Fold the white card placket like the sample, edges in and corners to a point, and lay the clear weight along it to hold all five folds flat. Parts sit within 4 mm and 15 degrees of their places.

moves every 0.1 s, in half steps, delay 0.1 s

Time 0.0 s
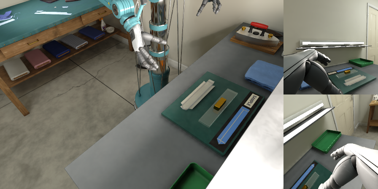C546 R509595398581557489465533412096t515488623i521606624m504606625e440546485 L584609516460560431442541570096t515512623i521394624m504394625e574555625

hold
B499496498
B498487492
B496474483
B494462475
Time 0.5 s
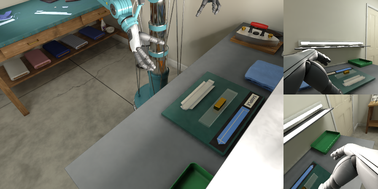C546 R503595395581557487462533413096t515488623i521606624m504606625e435546483 L581609511458560432443541571096t515512623i521394624m504394625e573555620

B491452469
B490444465
B489439462
B488438460
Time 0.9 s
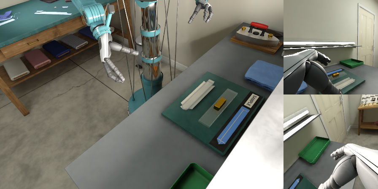C546 R471595379579557478454533418096t515488623i521606624m504606625e414546474 L561609486451560437451541577096t515512623i521394624m504394625e565555595

B488440461
B490445464
B491452469
B493461474
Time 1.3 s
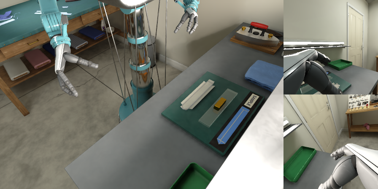C546 R440596367577557471446533423096t515488623i521606624m504606625e395546468 L540609465445561442459541582096t515512623i521394624m504394625e557555576

B495472482
B497484490
hold
hold
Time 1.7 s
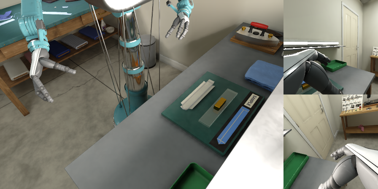C546 R425596362575557467442533425096t515488623i521606624m504606625e382545465 L529609455443561445463541583096t515512623i521394624m504394625e550555563

hold
hold
hold
hold
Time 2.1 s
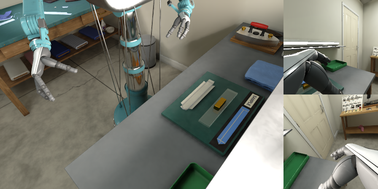C546 R426595363575557467442533425096t515488623i521606624m504606625e383546465 L530609456443560445463541583096t515512623i521394624m504394625e550555564

hold
hold
Lt504498501i500498499
Lt530479502i501490496m500493499
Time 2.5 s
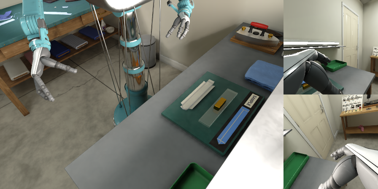C546 R426595363575557467442533425096t515488623i521606624m504606625e383546465 L530609456443560445463541583096t516512623i521394624m504394625e550555563

Lt555449491i503474485m500482496
Lt555421471i505467477m500467488
Lt522410454i505471477m500462480
Lt491430459
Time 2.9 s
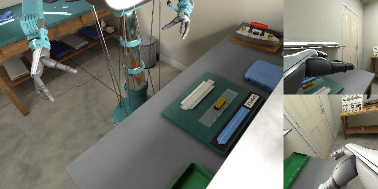C546 R426595363575557467442533425096t515488623i521606624m504606625e383546465 L530609456443560445463541583060t580438600i525365606m504361615e550555563

Lt480460476i501492491m500487489
Lt488486492i499501501m500499498
Lt493502503i494522518m500520513
Lt492517511i490554530m500564520
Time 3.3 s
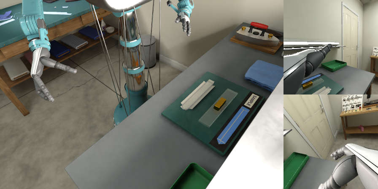C546 R426595363575557467442533425096t515488623i521606624m504606625e383546465 L530609456443560445463541583030t562400576i526359600m504350606e550555563

Lt483532512i491579524m501597490
Lt472543504i497571509m502584457
Lt470540496i500541499m500545451
Lt479527493i500514497m500512475
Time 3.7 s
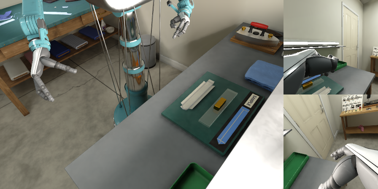C546 R426595363575557467442533425096t515488623i521606624m504606625e383546465 L530609456443560445463541583000t534441587i517444626m505455583e550555563

Lt489512494i500504499m501502493
Lt496505497i500506499m501500498
Rt504502501i500502499 Lt497503498m501501498
Rt531521502i501510496m500507499 Lm500500498
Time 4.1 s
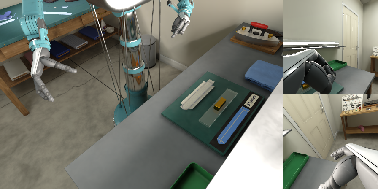C546 R426595363575557467442533425096t515488623i521606624m504606625e383546465 L530609456443560445463541583000t523454581i517450625m506457576e550555563

Rt555551491i503526485m500518496
Rt555579471i505533477m500532489
Rt522590454i505528477m500537480
Rt491570459m500524485
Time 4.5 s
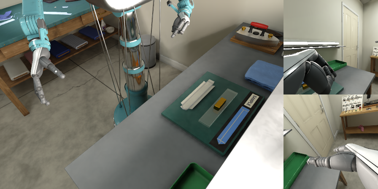C546 R426595363575557467442533425070t577546609i525631610m504631619e383546465 L530609456443560445463541583000t521456580i517452625m506457575e550555563

Rt479540476m500511491
Rt487513492i499502497m500505496
Rt493498503i494483514m500486510
Rt492483511i491449526m500438519
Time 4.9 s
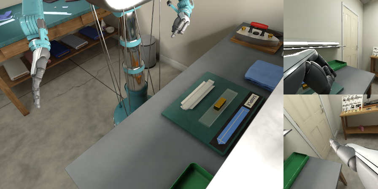C546 R426595363575557467442533425028t560599577i525636606m504648608e383546465 L530609456443560445463541583000t521456580i517452625m506457575e550555563

Rt484468512i492423522m501402492
Rt473458504i497431509m502414457
Rt471461494i499461498m504454451
Rt479473495
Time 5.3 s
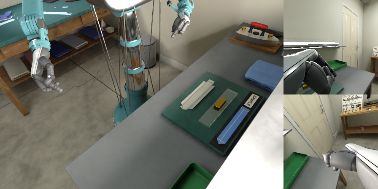C546 R426595363575557467442533425000t534559586i517554626m506545583e383546465 L530609456443560445463541583000t521456580i517452625m506457575e550555563

Rt488488496i500494498m500499492
Rt494496497m500500497
R515500504495492503500t498499498 L505498497501500496500
R548500514485478511500t499499498 L519494490502498490500
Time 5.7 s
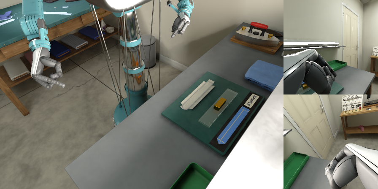C546 R427595363575557468444532424000t523544584i517548624m506544574e383546465 L530609456443561445463541583000t521456580i517452625m506457575e551555563

R581502523475464516500i500501500 L531490485504496485500
R602502528470456521500t499500498 L538488481505496481500
R611500533467452523500t499501498i500502501 L541488477507496479500
R613500533465450522500t499501498i500502501 L543488476508496477500
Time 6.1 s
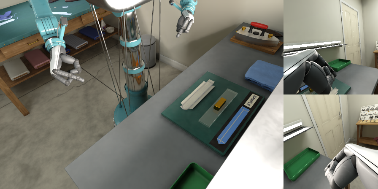C546 R446596369575563478466507406000t522543582i518546624m506544574e386548465 L538607452453570446467542584000t521456580i517452625m506457575e556552562

R615500534468450521500t499501498 L543486478505498479500
R615500534468452521500 L543486478505496479500
R615500534468452521500 L543486478505496479500
R613500533470452521500 L541488477505496479500
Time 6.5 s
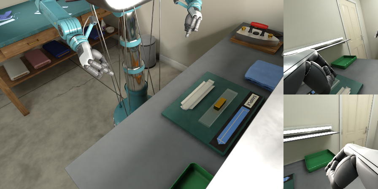C546 R468596376571569487497484401000t521544581i518548625m506544574e388551461 L546605448465578448471544585000t521456580i517452625m506457575e562550559

R613500533470454521500 L543488478507496479500
R613502535470454521500 L541488477507496481500
R615502536470452519500 L541488477505498481500
R615500536470452521500 L541488477505498479500
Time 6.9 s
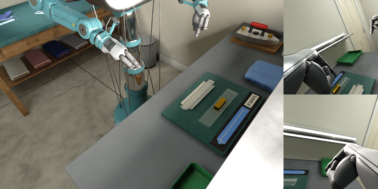C546 R492597383563578493534465413000t521544581i518548625m506544574e394556451 L556602443478584451475544586000t521456580i517452625m506457575e569546554

R615500534470452521500e547510407 L543488478505496479500
R615500534468452521500e556504401 L541488477507496479500
R615502536467452523500 L541488477507496479500
R615502536467450523500 L541488476506496477500
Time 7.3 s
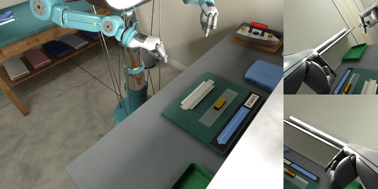C546 R516597391552585493566455440000t521544581i518548625m506544574e404558433 L565600439493589455480543588000t521456580i517452625m506457575e574541549

R605502533470454521500 L538490479505496479500
R584500526477462519500 L531492483504498483500e519482476
R558500517484472513500 L519494488503498488500e515486481
R525500506492486506500 Le506494491
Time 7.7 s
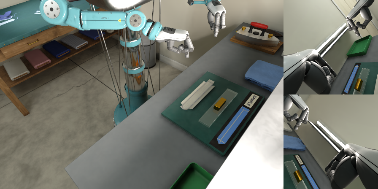C546 R537598397541590489587457475000t521544581i518548625m506544574e424556413 L574598434507590458484543589000t521456580i517452625m506457575e579537542

hold
hold
L500500500
R502500500
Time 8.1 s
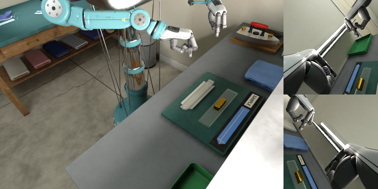C546 R537598398541591489588458477000t521544581i518548625m506544574e425555412 L574598434508590458484543589000t521456580i517452625m506457575e579537542

hold
R502500500
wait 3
R500502500 L500502500
R500508500e501510504 L500508500e493518504
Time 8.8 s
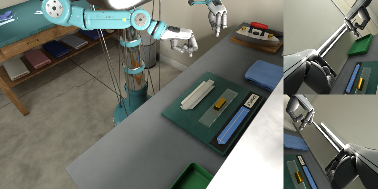C546 R538598398541591489588458477000t521544581i518548625m506544574e425555412 L574598434508590458484543589000t521456580i517452625m506457575e579537542

R500520502e500524506 L500520500e488534507
R500532502e500536506 L500532502e487548509
R500538500e500544506 L500540500e488554507
R500546498e502548509 L500548500e486560507
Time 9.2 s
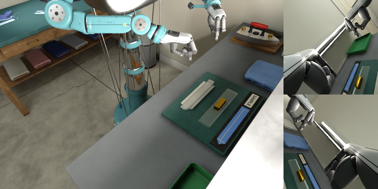C546 R538604398541591489588458477000t521544581i518548625m506544574e425562413 L574604434507590458484543589000t521456580i517452625m506457575e576546544

R500554500e502548509 L500554500e484562504
R500552500e502548507 L500550500e487558503
R500546500e501546504 L500546500e491552502
R500542500e501544504 L500542500e493550502
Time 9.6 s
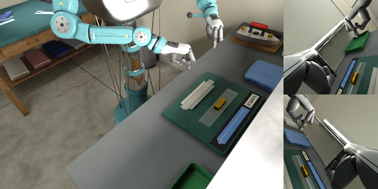C546 R538615398541591489588458477000t521544581i518548625m506544574e425572415 L574615434507591458484543589000t521456580i517452625m506457575e574558544

R500540500e500544502 L500540500e495548503
R500540500e500544502 L500542500e495548503
R500540500e500544502 L500540500e498546501
R502542500e501544502 L500540500e496548501
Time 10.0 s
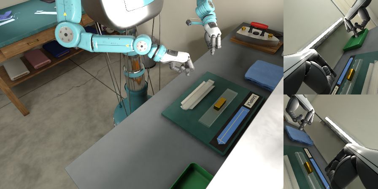C546 R538623398541591489588458477000t521544581i518548625m506544574e425579415 L574623434507591458484543589000t521456580i517452625m506457575e573566545

R500540500e500544502 L500540500502500500500e497548503
R500542500e500546502 L500542500e496548501
R500542500e500546502 L500544500e495548503
R500544500e501546502 L500544500e495550503
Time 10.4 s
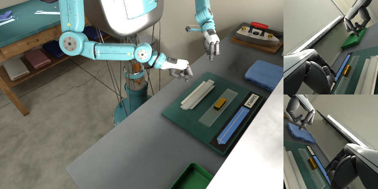C546 R538632398541591489588458477000t521544581i518548625m506544574e425588416 L574632434507591459484542589000t521456580i517452625m506457575e572576545

R500542500e500546502 L500540500e497548503
R500542500e500546502 L500542500e495550503
R500542500e500546502 L500544500e495550503
R500544500e500546502 L500544500e495550503
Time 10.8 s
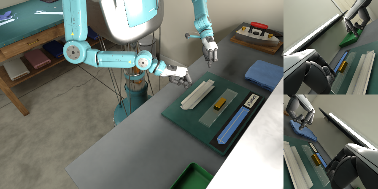C546 R538641398541591489588458477000t521544581i518548625m506544574e425598416 L574641434507591459484542589000t521456580i517452625m506457575e571587546

R500542500e500546502 L500542500e495550503
R500540500e500546502 L500538500e495550503
R500534500e500546502 L498532500e497548503
R500524500e500538502 L500524500e497540503
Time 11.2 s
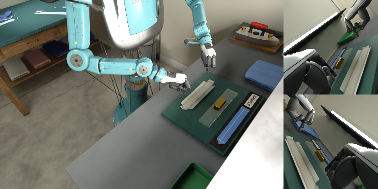C546 R538649398541591489588458477000t521544581i518548625m506544574e425608416 L574649434507591459484542589000t521456580i517452625m506457575e570597546

Re500522502 Le495526503
hold
L500502500
hold
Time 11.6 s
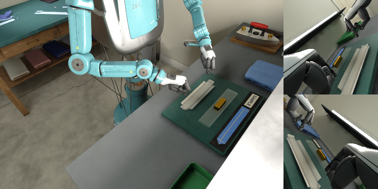C546 R538651398541590489588457477000t521544581i518548625m506544574e425613417 L574651434507591459484542589000t521456580i517452625m506457575e570603547

hold
hold
R524522512 L522520512498500500500
R549542525 L543540525
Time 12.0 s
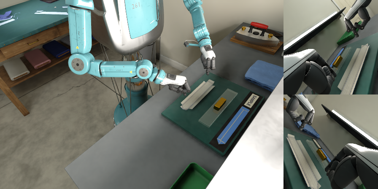C546 R539653399541591489588458477000t521544581i518548625m506544574e427614418 L575653435507591458484542589000t521456580i517452625m506457575e570603547

R560552530 L554552530
R553554526 L549554527
R537550518502498500500 L532548519
R522540512 L518538511
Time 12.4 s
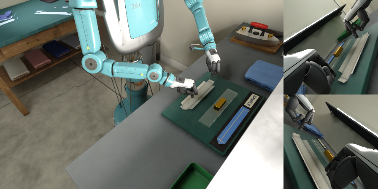C546 R550663404541591489588458477000t521544581i518548625m506544574e437617423 L584662440507590458484543589000t521456580i517452625m506457575e571602548

R509532506500500500500 L507530504
R501526502 L502524500
R498516501 L493516494
L490504491
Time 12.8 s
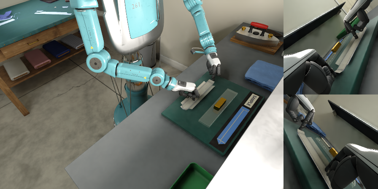C546 R551668405541590490588457478000t521544581i518548625m506544574e441618426 L585668441507590458484543589000t521456580i517452625m506457575e569604546

Ri499500500 L492496492i500502500
L490492491500500500500
L488492489i500499500
L487492486
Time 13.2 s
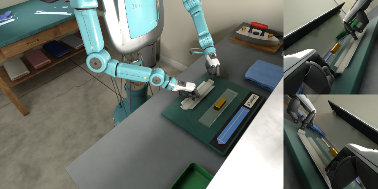C546 R551668405541590490588457478000t521544581i517548625m506544574e441618426 L584667439508590458484543589000t521456580i518454624m506457575e569604546

L484498481
Ri500499500 L482504481
L487508486
L493512494
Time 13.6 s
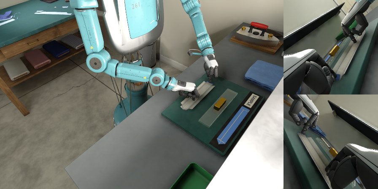C546 R551668405542590490588457478000t521544581i517548625m506544574e441618426 L580667436508590458484543589000t521456580i518455624m506457575e567606543

L500516502
L499520504i499497501
R499508498 L500520506i499496501
hold
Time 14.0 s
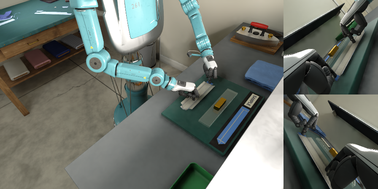C546 R551668405542590490588457478000t521544581i517549625m506544574e441617426 L580668436508590457484544588000t521456580i517453624m506457575e566607543

Ri500498499 Li499496501
Li499495502
Ri500497499
R499506498i500497499 L501516502
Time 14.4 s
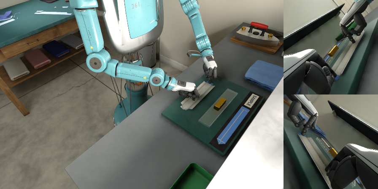C546 R551668405542590490587457478000t521544581i517549625m506544574e441618426 L580668436508590457484544588000t521456580i517452625m506457575e566607543

R501492496 L502498499i499497501
R506478493 L498478493i500498500
R517472482i500499500 L475468475i500499500
R525480473i500501501 L448474460i500502500
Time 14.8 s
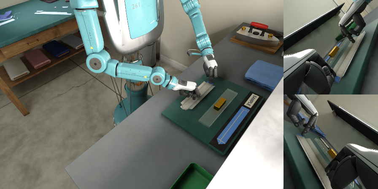C546 R552666404541591490588458477000t521544581i517546624m506544574e441617425 L579665435508590458484543589000t521456580i517450625m506457575e567606544

R530494471 L430488445i501504499
R530504473 L425500437i500503499
R522510479 L428512436
R511516488 L438522445
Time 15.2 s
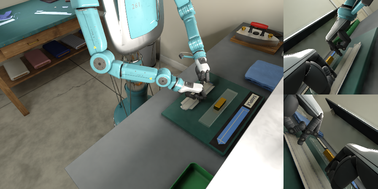C546 R559665398541591490588458477000t521544581i518547624m506544574e449614419 L563664422508590458484543589000t521456580i518454624m506457575e556613534

R503520497 L459528467
R500518502 L481530487
R495510505 L495518497
R492504508 Li500498501
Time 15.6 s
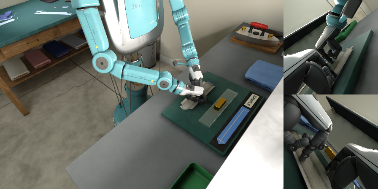C546 R559668398541591490588458477000t521544581i518547624m506544574e450614420 L558668417508590458484543589000t521456580i518455624m506457575e550616528

R490498508
R492492508i500498500
R492490508i500498500 L500510502i499497501
R492492508i500498499 Li499496501
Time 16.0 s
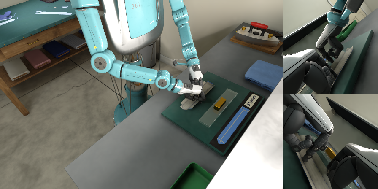C546 R557667400541591490588458477000t521544581i517549625m506544574e447615421 L558668417508590457484543589000t521456580i518454624m506457575e550616528

R487496511
R484498514i500498499 Li499496501
R481502518
R480508520i500497499
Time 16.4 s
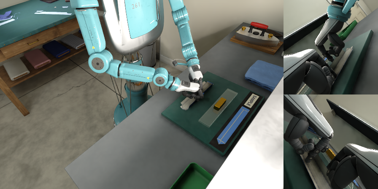C546 R554666403541591490588458477000t521544581i517550625m506544574e443617423 L557668417508590457484543589000t521456580i518454624m506457575e549616528

R486514513i500496499 Li499495502
R492516506
R495522503i501496499 Li499494502
R494524500i501495498 L500508500
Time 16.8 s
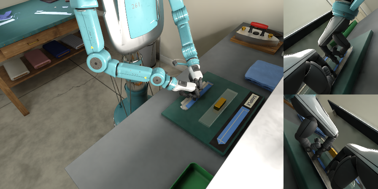C546 R552668405542590490587457478000t521544581i517549625m506544574e442617425 L557668417508590457484543589000t521456580i517453624m506457575e549616528

R494522500 L498494500i499496501
L498480500i499496501
L490478508i500499500e506498516
Ri500497499 L480486520i500502499e495502526
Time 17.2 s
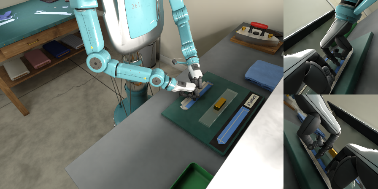C546 R552668405543590490587456478000t521544581i517550625m506544574e441618426 L556665418508590458484543589000t521456580i517448626m506457575e550616530

R496518499 L478500523i501504499e485506525
R498512500i501496499 L483508518i501504499e483506518
Ri501495498 L492508508e489504510
R500510498i501493497 Li500501500e498502501
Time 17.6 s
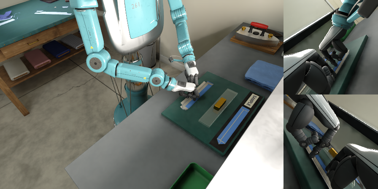C546 R552668405542590490587457478000t521544581i517550625m506544574e441617426 L552666422508590458484543589000t521456580i518453624m506457575e547617534

Ri501492497
hold
Ri501496498
R496514499i501494497 L500504500
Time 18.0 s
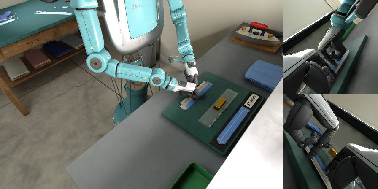C546 R552668405542590490587457478000t521544581i517548625m506544574e442618426 L552666422508590458484543589000t521456580i517453624m506457575e548617534

R496518499 L500512498
R494522500i501493497 L500518498
R494524500i500497499 L506512493500502500500
Ri502491496 L511504490
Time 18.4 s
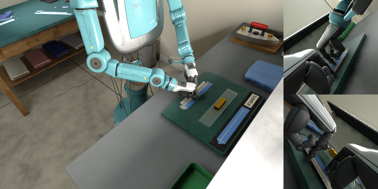C546 R552668405543590490587456478000t521544581i517548624m506544574e442618426 L552668421508590458484543589000t521456580i518454624m506457575e547617533

Ri501495498 L511498490
Ri502488495 L510494492
Ri501492497 L512494493
Ri503486494 L513496491
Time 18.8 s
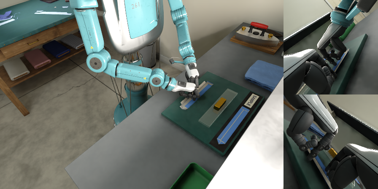C546 R552668405543590489587456478000t521544581i517548624m506544574e442618426 L554667420507590458485543589000t521456580i518456623m506457575e549616532

Ri502489495 L513496489i499496502
Ri502488494 L516500486i499495502
Ri502488494 L519502484i499493502
Ri502489495 L516504486i499495502
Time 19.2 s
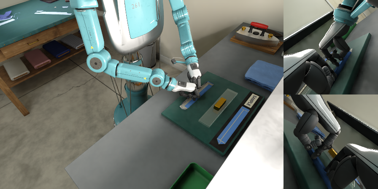C546 R552668404543590489587456478000t521544581i519546623m506544574e442618426 L556667418507590458485543589000t521456580i518456623m506457575e551616529

Ri501489495 L511508488
Ri499487494 L508514494i499494502
Ri500490495 L504520501i499495502
R493522496i502488494 L501522502
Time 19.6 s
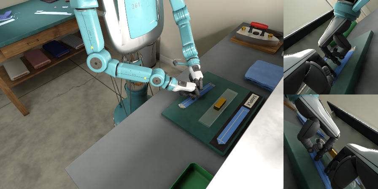C546 R552668405543590490587456478000t521544581i519540621m506544574e442618426 L558668416507590457485543589000t521456580i517452625m506457575e551616528

R493502494i502491495 L501520504
R495482486501502504500i502492496
R485472463500502502500i502493496 Li499495501
R472472439i499503502 L500518502i499496501
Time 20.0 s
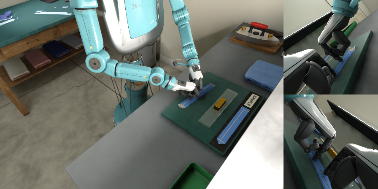C546 R550665402541591490588458477000t521543581i519536619m506544574e440617423 L557668417507590456485544588000t521456580i517449625m506457575e550616528

R457488425i499507503 L500514500i499497501
R455500426i499507503 L503510497i499500500
R461514443i499506502 L503508497
R470522463i499506502 Li499500500
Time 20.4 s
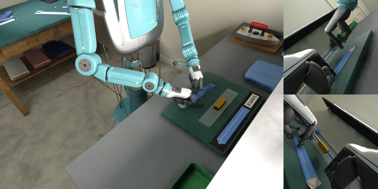C546 R541664388541591489588458477000t521543581i518543623m506544574e432611411 L558668416508590457485543589000t521456580i517450625m506457575e551616528

R484516483 Li500501500
Ri500502501
Ri500502501
Li500502499
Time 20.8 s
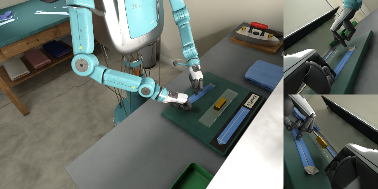C546 R539666385541591489588458477000t521544580i518546624m506544574e431610410 L558668416507590457485543589000t521456580i517450625m506457575e551616528

R500502502500502500500 Li500502499
R493502513500514500500 Li500503499
R480502520500524500500 Li499500500
R482510514500520500500 L499510504i500500499
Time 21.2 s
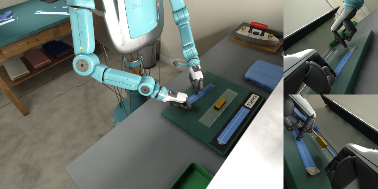C546 R537666388540591486585458469000t521544580i518548625m506544574e430615419 L558668416507590457485543589000t521456580i517450625m506457575e551616528

R490518506 Li500503499
R500516508 Li501505498
R503506513
R503496513
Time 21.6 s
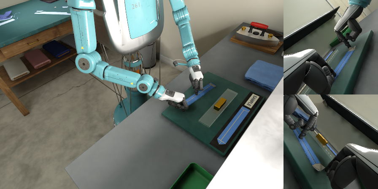C546 R536668389539591484584458466000t521544580i518548625m506544574e430617425 L558668416508590457485543589000t521456580i517450625m506457575e551616528

R501494511i499500500 Li501505498
R501494511
R503496513 Li501506498
R504498517 Li500502499
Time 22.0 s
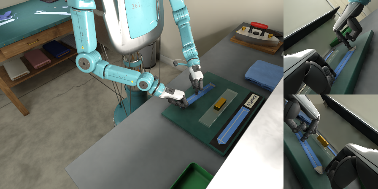C546 R536667392539591484584458466000t521544580i517548625m506544574e430618427 L558668416508590457485544589000t521456580i517451625m506457575e551616528

R506500518 Li501508497
R505506514 Li501505498
R502512507
R498518501 Li501506497
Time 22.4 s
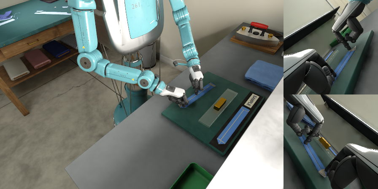C546 R537668395539591484584458466000t521544580i517548625m506544574e430618430 L558668416508590457485544589000t521456580i517452624m506457575e551616528

R493522502 Li501507497
R493524502
Li502512495
Ri500497499 Li502509496
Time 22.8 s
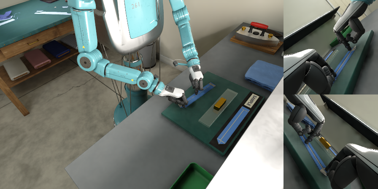C546 R537668395541590484583456466000t521544580i517550625m506544574e430618430 L558668416508590457485544589000t521456580i517452624m506457575e551616527

Li503514494
Li502511495
Ri500497499
Ri500496499 Li502512494
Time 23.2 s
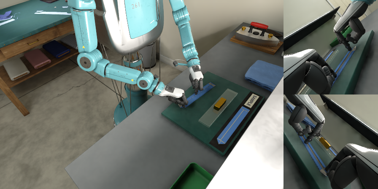C546 R537668395541590484583456466000t521544580i517549625m506544574e430619430 L558668416508590457485544589000t521456580i518454624m506457575e551616527

hold
R496518499
R496500499 Li501512494
R494480499i501495498 Li501514494
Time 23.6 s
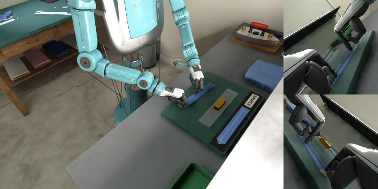C546 R537668395540590484584457466000t521544580i517549625m506544574e430618430 L558668416508590457484544588000t521456580i519455623m506457575e550616527

R479474503
R462482511i499500500 Li501509495
R461502515i500502501 Li501508495
R472514513 Li501507496
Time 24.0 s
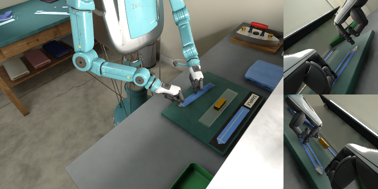C546 R531665397539591484584458466000t521544580i518546624m506544574e425618430 L558668416508590457484544589000t521457581i519458622m506457575e551616528

R485520509i500501500
R497520503
R508514500
R517504498
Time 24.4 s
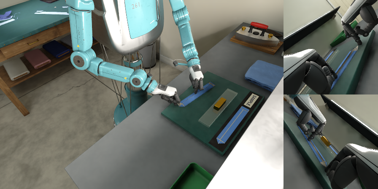C546 R529668398539591484584458466000t521544580i518545624m506544574e422618433 L558668416508590457484544588000t521456580i519458622m506457575e550616528

R515496498i500502501
R511492499i499505502
R513494499
R515496498i499504501
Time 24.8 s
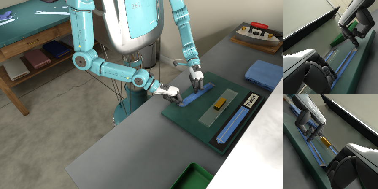C546 R531667398539591484584458466000t521544580i518546624m506544574e424618432 L558668416508590457484544588000t521456580i519459622m506457575e550616528

R519498497i499504501
R521502499i500501500
R515506500
R506512500
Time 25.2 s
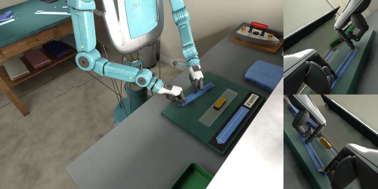C546 R535667398539591484584458466000t521544580i517546624m506544574e427619432 L558668416508590457484544588000t521456580i519460621m506457575e550616528

R500518500i500502501 Li500505498
R495522503 Li500504498
R493524502 Li499503498
Ri499502501 Li498503498
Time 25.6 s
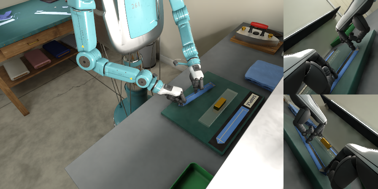C546 R535668398541590484583456466000t521544580i518547624m506544574e428619433 L558668416508590457484544589000t521456580i518459622m506457575e550616528

Li499501499
hold
R498518500 L500508502
R498494500 L500488498
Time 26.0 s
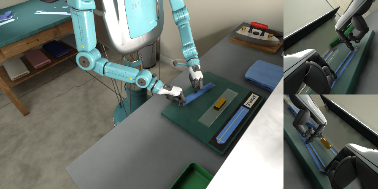C546 R535668398541590484583456466000t521544580i517548625m506544574e428619433 L558668416508590457485544589000t521456580i518458622m506457575e551616528

R506464500503500505500 L504462499
R535440492512506503500i500499500 L513440514500502500500i499502499
R563438489521512505500 L522434535500504500500i498495502
R586450487528514505500e588494471 L533440548500506500500i498493503
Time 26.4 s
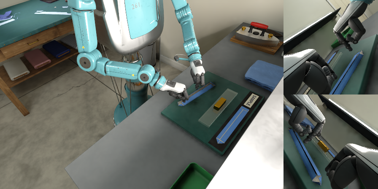C546 R541659397537592490583462459000t521544580i517548625m506544574e434619430 L560658420507590458486543589000t521456580i518459621m506457575e558613533

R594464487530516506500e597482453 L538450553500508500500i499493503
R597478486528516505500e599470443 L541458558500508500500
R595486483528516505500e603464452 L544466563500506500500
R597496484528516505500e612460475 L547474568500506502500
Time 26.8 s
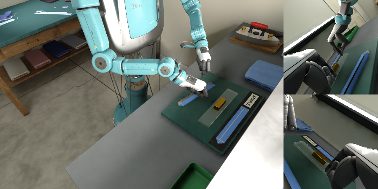C546 R561653394533594506579475444000t521544580i517547624m506544574e455613420 L569648432505590458490543590000t521456580i517452624m506457575e570603545

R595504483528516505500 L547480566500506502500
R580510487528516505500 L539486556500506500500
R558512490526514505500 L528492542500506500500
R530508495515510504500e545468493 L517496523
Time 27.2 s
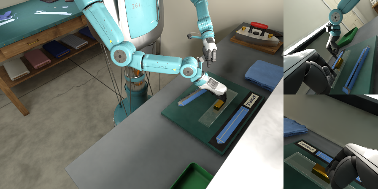C546 R578655392531593521572491432000t521544580i517547624m506544574e476603419 L577645444503590457494543590000t521456580i517452624m506457575e577592555

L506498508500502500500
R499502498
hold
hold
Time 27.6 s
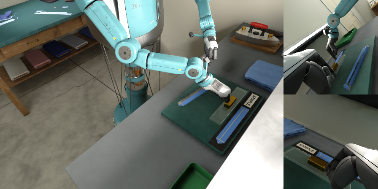C546 R579655392531592523571494430000t521544580i517547624m506544574e478602418 L577645445503590457495543590000t521456580i517452624m506457575e578591556

R476498504492496498500 L474512471500502500500
R452498510486492497500 L450522446
R434500514482492497500 L438528435500502500500
R430498515482492497500 L440532437500502500500
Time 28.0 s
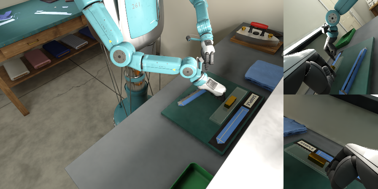C546 R571655393531594516574487434000t521544580i517547624m506544574e467608418 L569648436502590457496543590000t521456580i517452624m506457575e574599548

R430500517482492497500 L442538438500504500500e466542438
R428504515484492498500 L443540440
R429508513484492498500 L445542440500502500500
R429510513483490496500 L446544445500502500500
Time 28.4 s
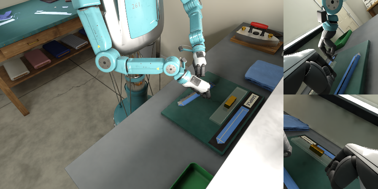C546 R556655396533594506577477440000t521544580i517547624m506544574e450615420 L557657423501590457498543590000t521456580i517452624m506457575e566608535

R430512515483490496500 L456540454500504500500
R430514515484492498500 L469534467
R432518514484492498500 L486526482
R432522514482492497500 L498522493
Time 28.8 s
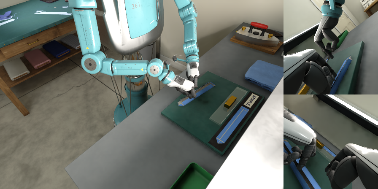C546 R541658399535594496580468449000t521544580i517547624m506544574e433617423 L550664415500590457499543590000t521456580i517452624m506457575e559612527

R432528514482492497500 L503516497
R439532513482492497500 L505514497i499498501
R452532510482492497500 L503514497i499498501
R467530506484492498500 L503514497
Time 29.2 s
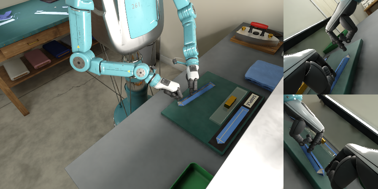C546 R529664401537592486582460459000t521544580i517547624m506544574e420616429 L551667414500590457499543590000t521456580i517450625m506457575e558612525

R483528504 L502518500i500503499
R498524501 L501522504
R511514499500500500500 L500520506i500503499
R516504496
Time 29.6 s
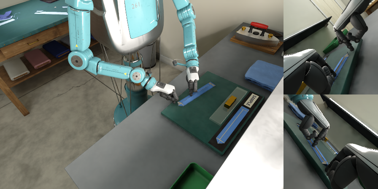C546 R527668401538591483582458462000t521544580i517547624m506544574e420617432 L551669414500590456499544590000t521456580i517450625m506457575e557612525

R513498497500500500500
R511494497 Li501504499
R511492497
R516494496 Li501505498
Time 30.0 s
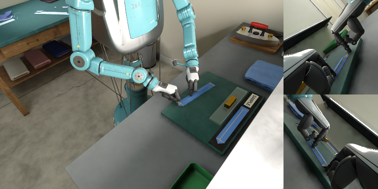C546 R530667401538591483582458462000t521544580i517547624m506544574e422617431 L551668414500590456499544590000t521456580i517450625m506457575e557612525

R519498497
R519502497 Li501506498
R515506500
R506512500 Li501506498
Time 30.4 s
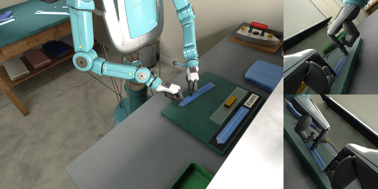C546 R533668401538591483582458462000t521544580i517547624m506544574e425618430 L551669414500590456499544590000t521456580i517450625m506457575e557612525

R500518500 Li501507498
R496522501
R493524502i500502501
hold
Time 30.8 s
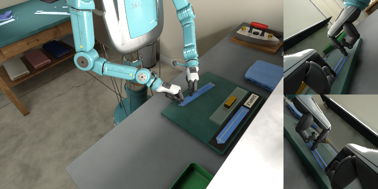C546 R533668401540590482582456462000t521544580i517548625m506544574e426618432 L551669414500590456499544590000t521456580i517451625m506457575e557612525

Ri500501500
hold
hold
R498494500 L500490502
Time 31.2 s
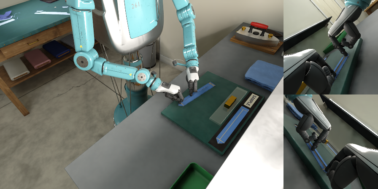C546 R533668401540590482582456463000t521544580i517549625m506544574e425618432 L551669414500590456499544590000t521456580i517451625m506457575e557612524

R504464499503502505500i499503501 L501460502
R539442492510504502500i499503501e526492461 L515438512i501505498
R572442492518508503500i500498500e565494455 L527434530i500501500
R594454489524510504500 L537444542i499496501
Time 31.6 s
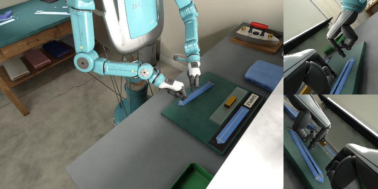C546 R538660400538592486582460459000t521544580i516552626m506544574e427617428 L553660416501590457499543590000t521456580i518456623m506457575e561610527

R602466487524512504500 L543454548
R603476485524512504500 L547462551
R602484487524510504500 L548468556i500500501
R604490488524510504500 L550474556i500502500
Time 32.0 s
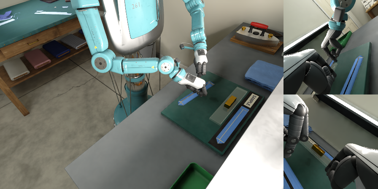C546 R562654398534594501578473444000t521544580i517548625m506544574e454614422 L563650428500590457499543590000t521456580i517452624m506457575e573601541

R605494486522512504500 L550480556i500501500
R599500486522510504500e614442492 L548484556i500499500
R594506489520510503500e610424483 L544488553
R573508490518510503500e595420485 L537492540
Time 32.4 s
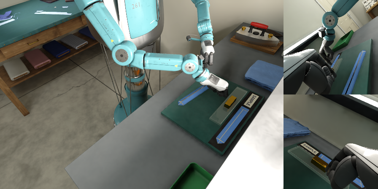C546 R583654396531594514575485435000t521544580i517548625m506544574e479602419 L573646440500590457499543590000t521456580i518454624m506457575e579592551

R550508490514508502500e575428497 L526496527
R537510493514506502500e574426509 L517496521i500498501
R527508492512506501500e570426518 L512498518
R512502495e540454512
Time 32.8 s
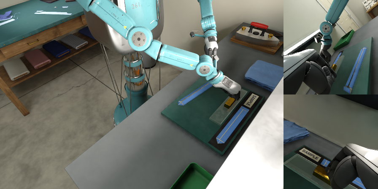C546 R592655395531592523571493430000t521544580i517548625m506544574e495586421 L578645445500590457499543590000t521456580i518453624m506457575e582588555

Re511486505 L501500502
hold
hold
hold
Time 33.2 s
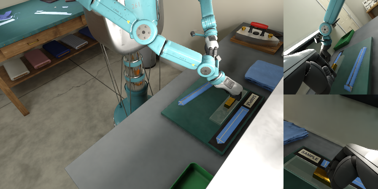C546 R592655394531592523571493430000t521544580i517548625m506544574e497584421 L578645445500590457499543590000t521456580i518452625m506457575e582587555

hold
hold
Rt500501505i499506502m500500503
Rt498495524i499523504m499501517
Rt496473542i500543503m498520540
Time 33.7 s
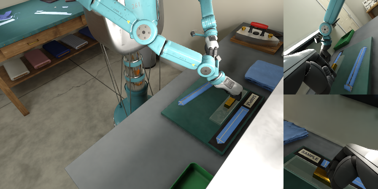C546 R592655394531592523571493430000t521544583i517551626m506544576e497584421 L578645445500590457499543590000t521456580i518452625m506457575e582587555

Rt494449537i504548498m498544546
Rt496451521i505533497m499555534
Ri504519496m500545513
Rt499486497m500525501
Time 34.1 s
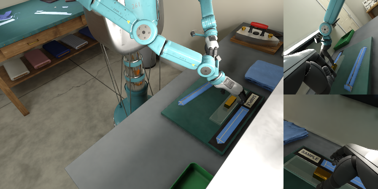C546 R592655394531592523571493430091t516493625i520602625m504596627e497584421 L578645445500590457499543590000t521456580i518452625m506457575e582587555

hold
Rm500504499
hold
hold
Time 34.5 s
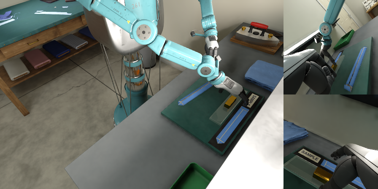C546 R592655394531592523571493430096t515488623i521605624m504606625e497584421 L578645445500590457499543590000t521456580i518452625m506457575e582587555

hold
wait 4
R500504500t500506502i500498501m500498500
R500506500t500513502i500493501m500493500e525468515
Rt500517501i500488501m500488500e521472514
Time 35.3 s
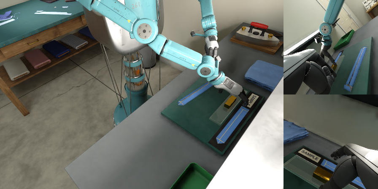C546 R592656395531592523571493430095t515493624i521602625m504604625e499581423 L578645445500590457499543590000t521456580i518452625m506457575e582587555

R499500498498502501500i500487500m500488500
R498500500t500510500i500489500m500488500e502498500
R500500500500500500500t500511500i500489500m500488500e495506497
Rt500513500i500488500m500488500e497506497
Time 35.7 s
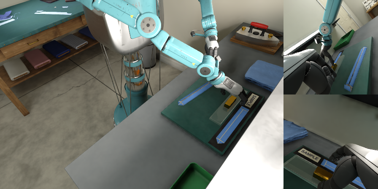C546 R592656394531593522571493429067t515507624i521589626m504590625e501579424 L578645446500590457499543590000t521456580i518452625m506457575e582587555

Rt500506500i500489500m500488500
R500500500t500503500i500495500m500490500
Rt500502500i500495500m500495500
Rm500497500
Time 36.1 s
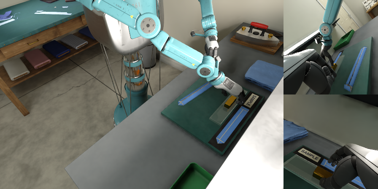C546 R592656394531592522571493430045t515516625i521577626m504576625e501579424 L578645446500590457499543590000t521456580i518452625m506457575e582587555

Rt500499500i500499500
Rt501507499i500495499m500496499
Rt500504500i500495500m500495500e495508497
R500502500t500509500i500489500m500491500
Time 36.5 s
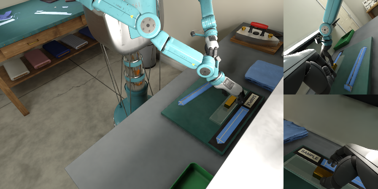C546 R592656394531592522571493430039t515520624i521573625m504573625e501579424 L578645445500590457499543590000t521456580i518452625m506457575e582587555

Rt500510500i500489500m500489500
Rt500511500i500488500m500488500
Rt500511500i500494500m500495500
Rt500503500i500495500m500495500
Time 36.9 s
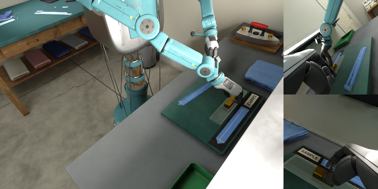C546 R592656394531592522571493430015t515531624i521560626m504561625e500581423 L578645445500590457499543590000t521456580i518452625m506457575e582587555

Rt500503500
Rt500504499i500496499
Rt501513496i500491497m500496498
R500498498t500501500i500499500m500499500e493506494
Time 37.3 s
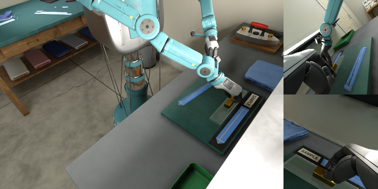C546 R592656394531592522571493430003t515538623i521555625m504557625e500581423 L578645445500590457499543590000t521456580i518452625m506457575e582587555

R503486495t501505498i500497499m500498499e476522479
R500478500t500496502i500504501m500501501e458540464
R485476509500502500500m500501501e436550451
R472478520500504500500e430548449
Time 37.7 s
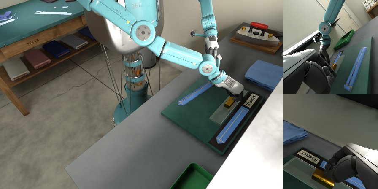C546 R591652394531593522570493429003t516538624i521555625m504557625e491588416 L578645445500590457499543590000t521456580i518452625m506457575e582587555

R464476526500506500500e434540458
R454476536500506500500t500499500
R437478546502506499500
R424484553502508499500 L500500500
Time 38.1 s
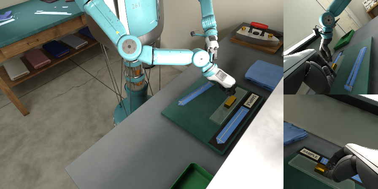C546 R581648401532593520567493426006t515536624i521557625m504557625e476598409 L578645446500590457499543590000t521456580i518452625m506457575e582587555

R422492554500508500500
R422502554500508500500e429538502
R424508553502506500500e431538513
R435510545502506500500
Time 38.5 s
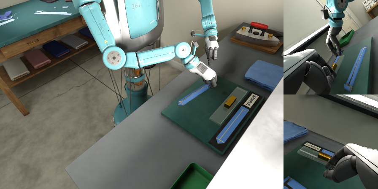C546 R564648412533592518562493422006t515536624i521557625m504557625e460607410 L578645445500590457499543590000t521456580i518452625m506457575e582587555

R452512535500508500500
R472510520
hold
R500500502
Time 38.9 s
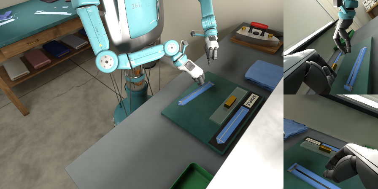C546 R557650417534592517559493420006t515536624i521557625m504557625e454611413 L578645446500590457499543590000t521456580i518452625m506457575e582587555

hold
hold
B507503500
B519508500
B528511500
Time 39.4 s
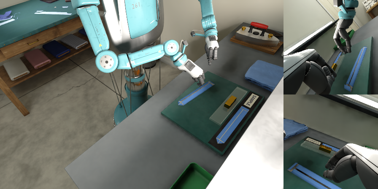C546 R558649417534592517559493420006t515536624i521557625m504557625e455611413 L578644445501590457499543590000t521456580i518452625m506457575e583587555

B528511500
B518507500
hold
hold
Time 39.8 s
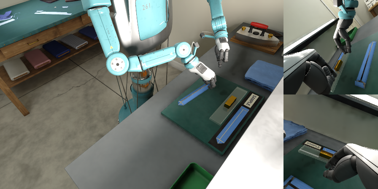C546 R570650412534593517559493420006t515536624i521557625m504557625e466610408 L590645440500590457499543590000t521456580i518452625m506457575e593587550

hold
hold
hold
hold
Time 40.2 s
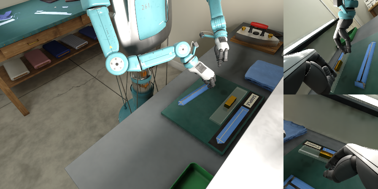C546 R569650412534593517559493420006t515536624i521557625m504557625e465610409 L589645441500590457499543590000t521456580i518452625m506457575e593587551

R505500495i500501500m500501500
R536508472500494500500t500494500i500507500m500506500
R569516449500488500500t500488500i500512500m500512500
R585520435500486500500t500484500i500516500m500514500
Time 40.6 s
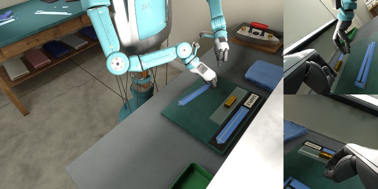C546 R573651409533593518562493422012t515534624i521560625m504560625e471608407 L589645441500590457499543590000t521456580i518452625m506457575e593587551

R585518435500486500500m500512500
R572514444500486500500
R557510457500488500500
R531504475
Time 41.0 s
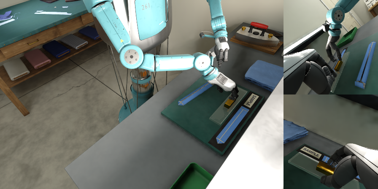C546 R590655397531593522569494428039t515520624i521574625m504574625e487599406 L589645441500590457499543590000t521456580i518452625m506457575e593587551

R511500490
hold
hold
hold
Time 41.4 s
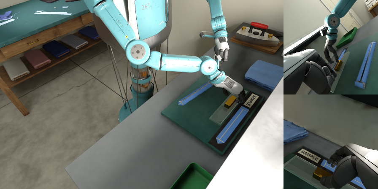C546 R592655394531593522570493429040t515519624i521574625m504574625e489598406 L589645441500590457499543590000t521456580i518452625m506457575e593587551

hold
R498502500
R498502500500498500500
hold
hold
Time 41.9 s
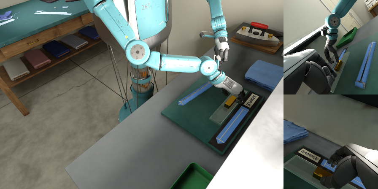C546 R592655394530593522571493430040t515519624i521574625m504574625e488598406 L589645441500590457499543590000t521456580i518452625m506457575e593587551

hold
R500508500
R500516498
R500520500
R500518500
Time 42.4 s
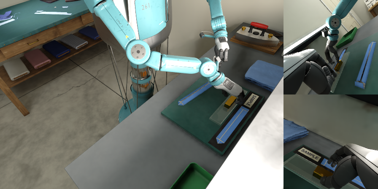C546 R592658394531593522571493430040t515519624i521574625m504574625e489598407 L589645441500590457499543590000t521456580i518452625m506457575e593587551

R500516500
R500512500
R500512500
R500512500
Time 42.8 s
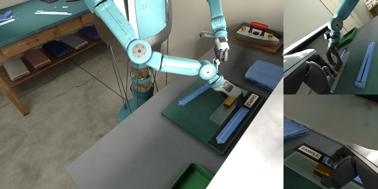C546 R592661394531593522571493430040t515519624i521574625m504574625e490598408 L589645441500590457499543590000t521456580i518452625m506457575e593587551

R500510500
R500510500
hold
hold
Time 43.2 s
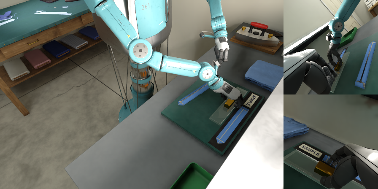C546 R592663394530593522571493430040t515519624i521574625m504574625e491598409 L589645441500590457499543590000t521456580i518452625m506457575e593587551

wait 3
R500502500t500506500i500495500m500494500
Rt500512500i500490500m500488500
R500502500t500513500i500489500m500488500
Rt500512500i500489500m500488500
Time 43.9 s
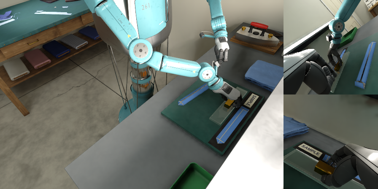C546 R592663394531593522571493430024t515528625i521566625m504565626e491598409 L589645441500590457499543590000t521456580i518452625m506457575e593587551

Rt500503499i500498500m500498499
Rt501512496i500495498m500496497
Rt502521492i500490496m500494496
R500498500t502523491i500487495m500492496
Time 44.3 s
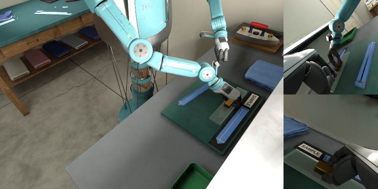C546 R592663394530593522571493430021t515529624i521565625m504565625e491598409 L589645441500590457499543590000t521456580i518452625m506457575e593587551

R500488500t502524492i499486496m500490497e497496489
R498478501t502523492i499486495
R482462514500504498500
R460458529500506498500m501490496
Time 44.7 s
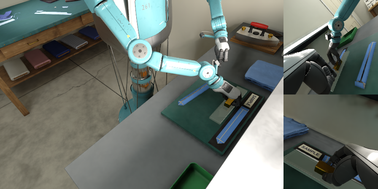C546 R591661395530593522571493430021t515529624i521565625m504564626e490598407 L589645441500590457499543590000t521456580i518452625m506457575e593587551

R438458540500508500500
R426468545500508500500
R421482550500508500500e423536503
R421492552500508500500e426532508
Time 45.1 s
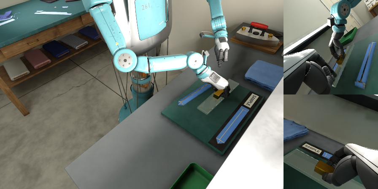C546 R576654404532593520566493425021t515529624i521564625m504564626e471607406 L589645441500590457499543590000t521456580i518452625m506457575e593587551

R420500554500508500500e430528515
R423506552500508500500e432526522
R437512544500508500500e446520523
R455512532502508500500e462516519
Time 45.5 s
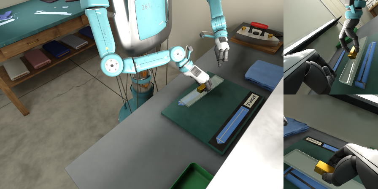C546 R560655415533593517561493421021t515529624i521564625m504564626e457613410 L589645441500590457499543590000t521456580i518452625m506457575e593587551

R475506518e481508512
R490500506500502500500e493502504
hold
hold
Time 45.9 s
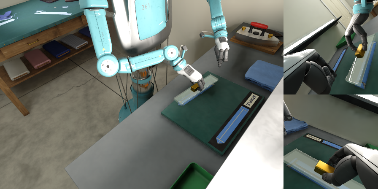C546 R557656417534593517559493420021t515529624i521564625m504564626e454614411 L589645441500590457499543590000t521456580i518452625m506457575e593587551

R500510502
R500522502
R498524501
R500518500
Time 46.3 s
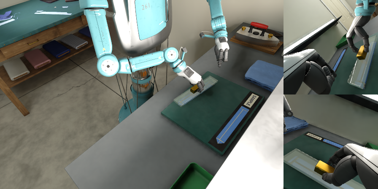C546 R557660417534593517559493420021t515529624i521564625m504564626e454614412 L589645441500590457499543590000t521456580i518452625m506457575e593587551

R500514500
R500510500
hold
hold
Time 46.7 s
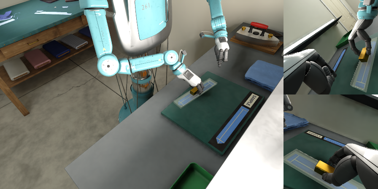C546 R557663417534593517559493420021t515529624i521564625m504564626e454614413 L589645441500590457499543590000t521456580i518452625m506457575e593587551

R500504500t502518495i500490497m500493497
Rt501506499i500497499m500497499
Rt500499500i500501500m500501500
R500500500t500499500i500501500m500501500
Rt500498500i500502500m500502500
R500496500t500498500i500502500m500502500
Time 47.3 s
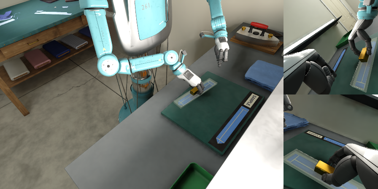C546 R557663417534593517559493420025t515527624i521566625m504566626e454615413 L589645441500590457499543590000t521456580i518452625m506457575e593587551

R500482500t500495500i500506500m500507500
R498466500t500490500i500511500m500511500
R490448499t500485500i500516500m500515499e493492480
R479436501t500485500i500515500m500514499e486490476
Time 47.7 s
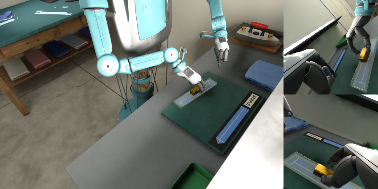C546 R556656417534593517559493420045t515518625i521577625m504577626e454614411 L589645441500590457499543590000t521456580i518452625m506457575e593587551

R462436503i500509500e471490478
R446442503m500505500e455490480
R431452503
R427460502
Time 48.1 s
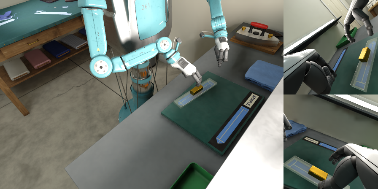C546 R546643417534593517559493420064t515508625i521586625m504586625e445612407 L589645441500590457499543590000t521456580i518452625m506457575e593587551

R435472502
R452482500
R473492499
hold
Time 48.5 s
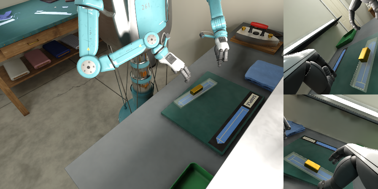C546 R535639418534593517559493420064t515507625i521586625m504586625e435609405 L589645441500590457499543590000t521456580i518452625m506457575e593587551

hold
hold
hold
hold
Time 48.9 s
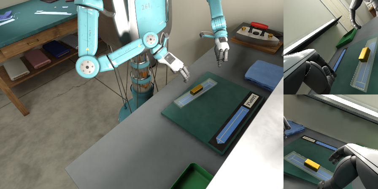C546 R535639418534593517559493420064t515507625i521586625m504586625e435609405 L589645441500590457499543590000t521456580i518452625m506457575e593587551

hold
hold
hold
hold
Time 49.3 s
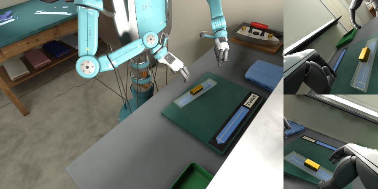C546 R535639417534593517559493420064t515507625i521586625m504586625e435609405 L589645441500590457499543590000t521456580i518452625m506457575e593587551

done
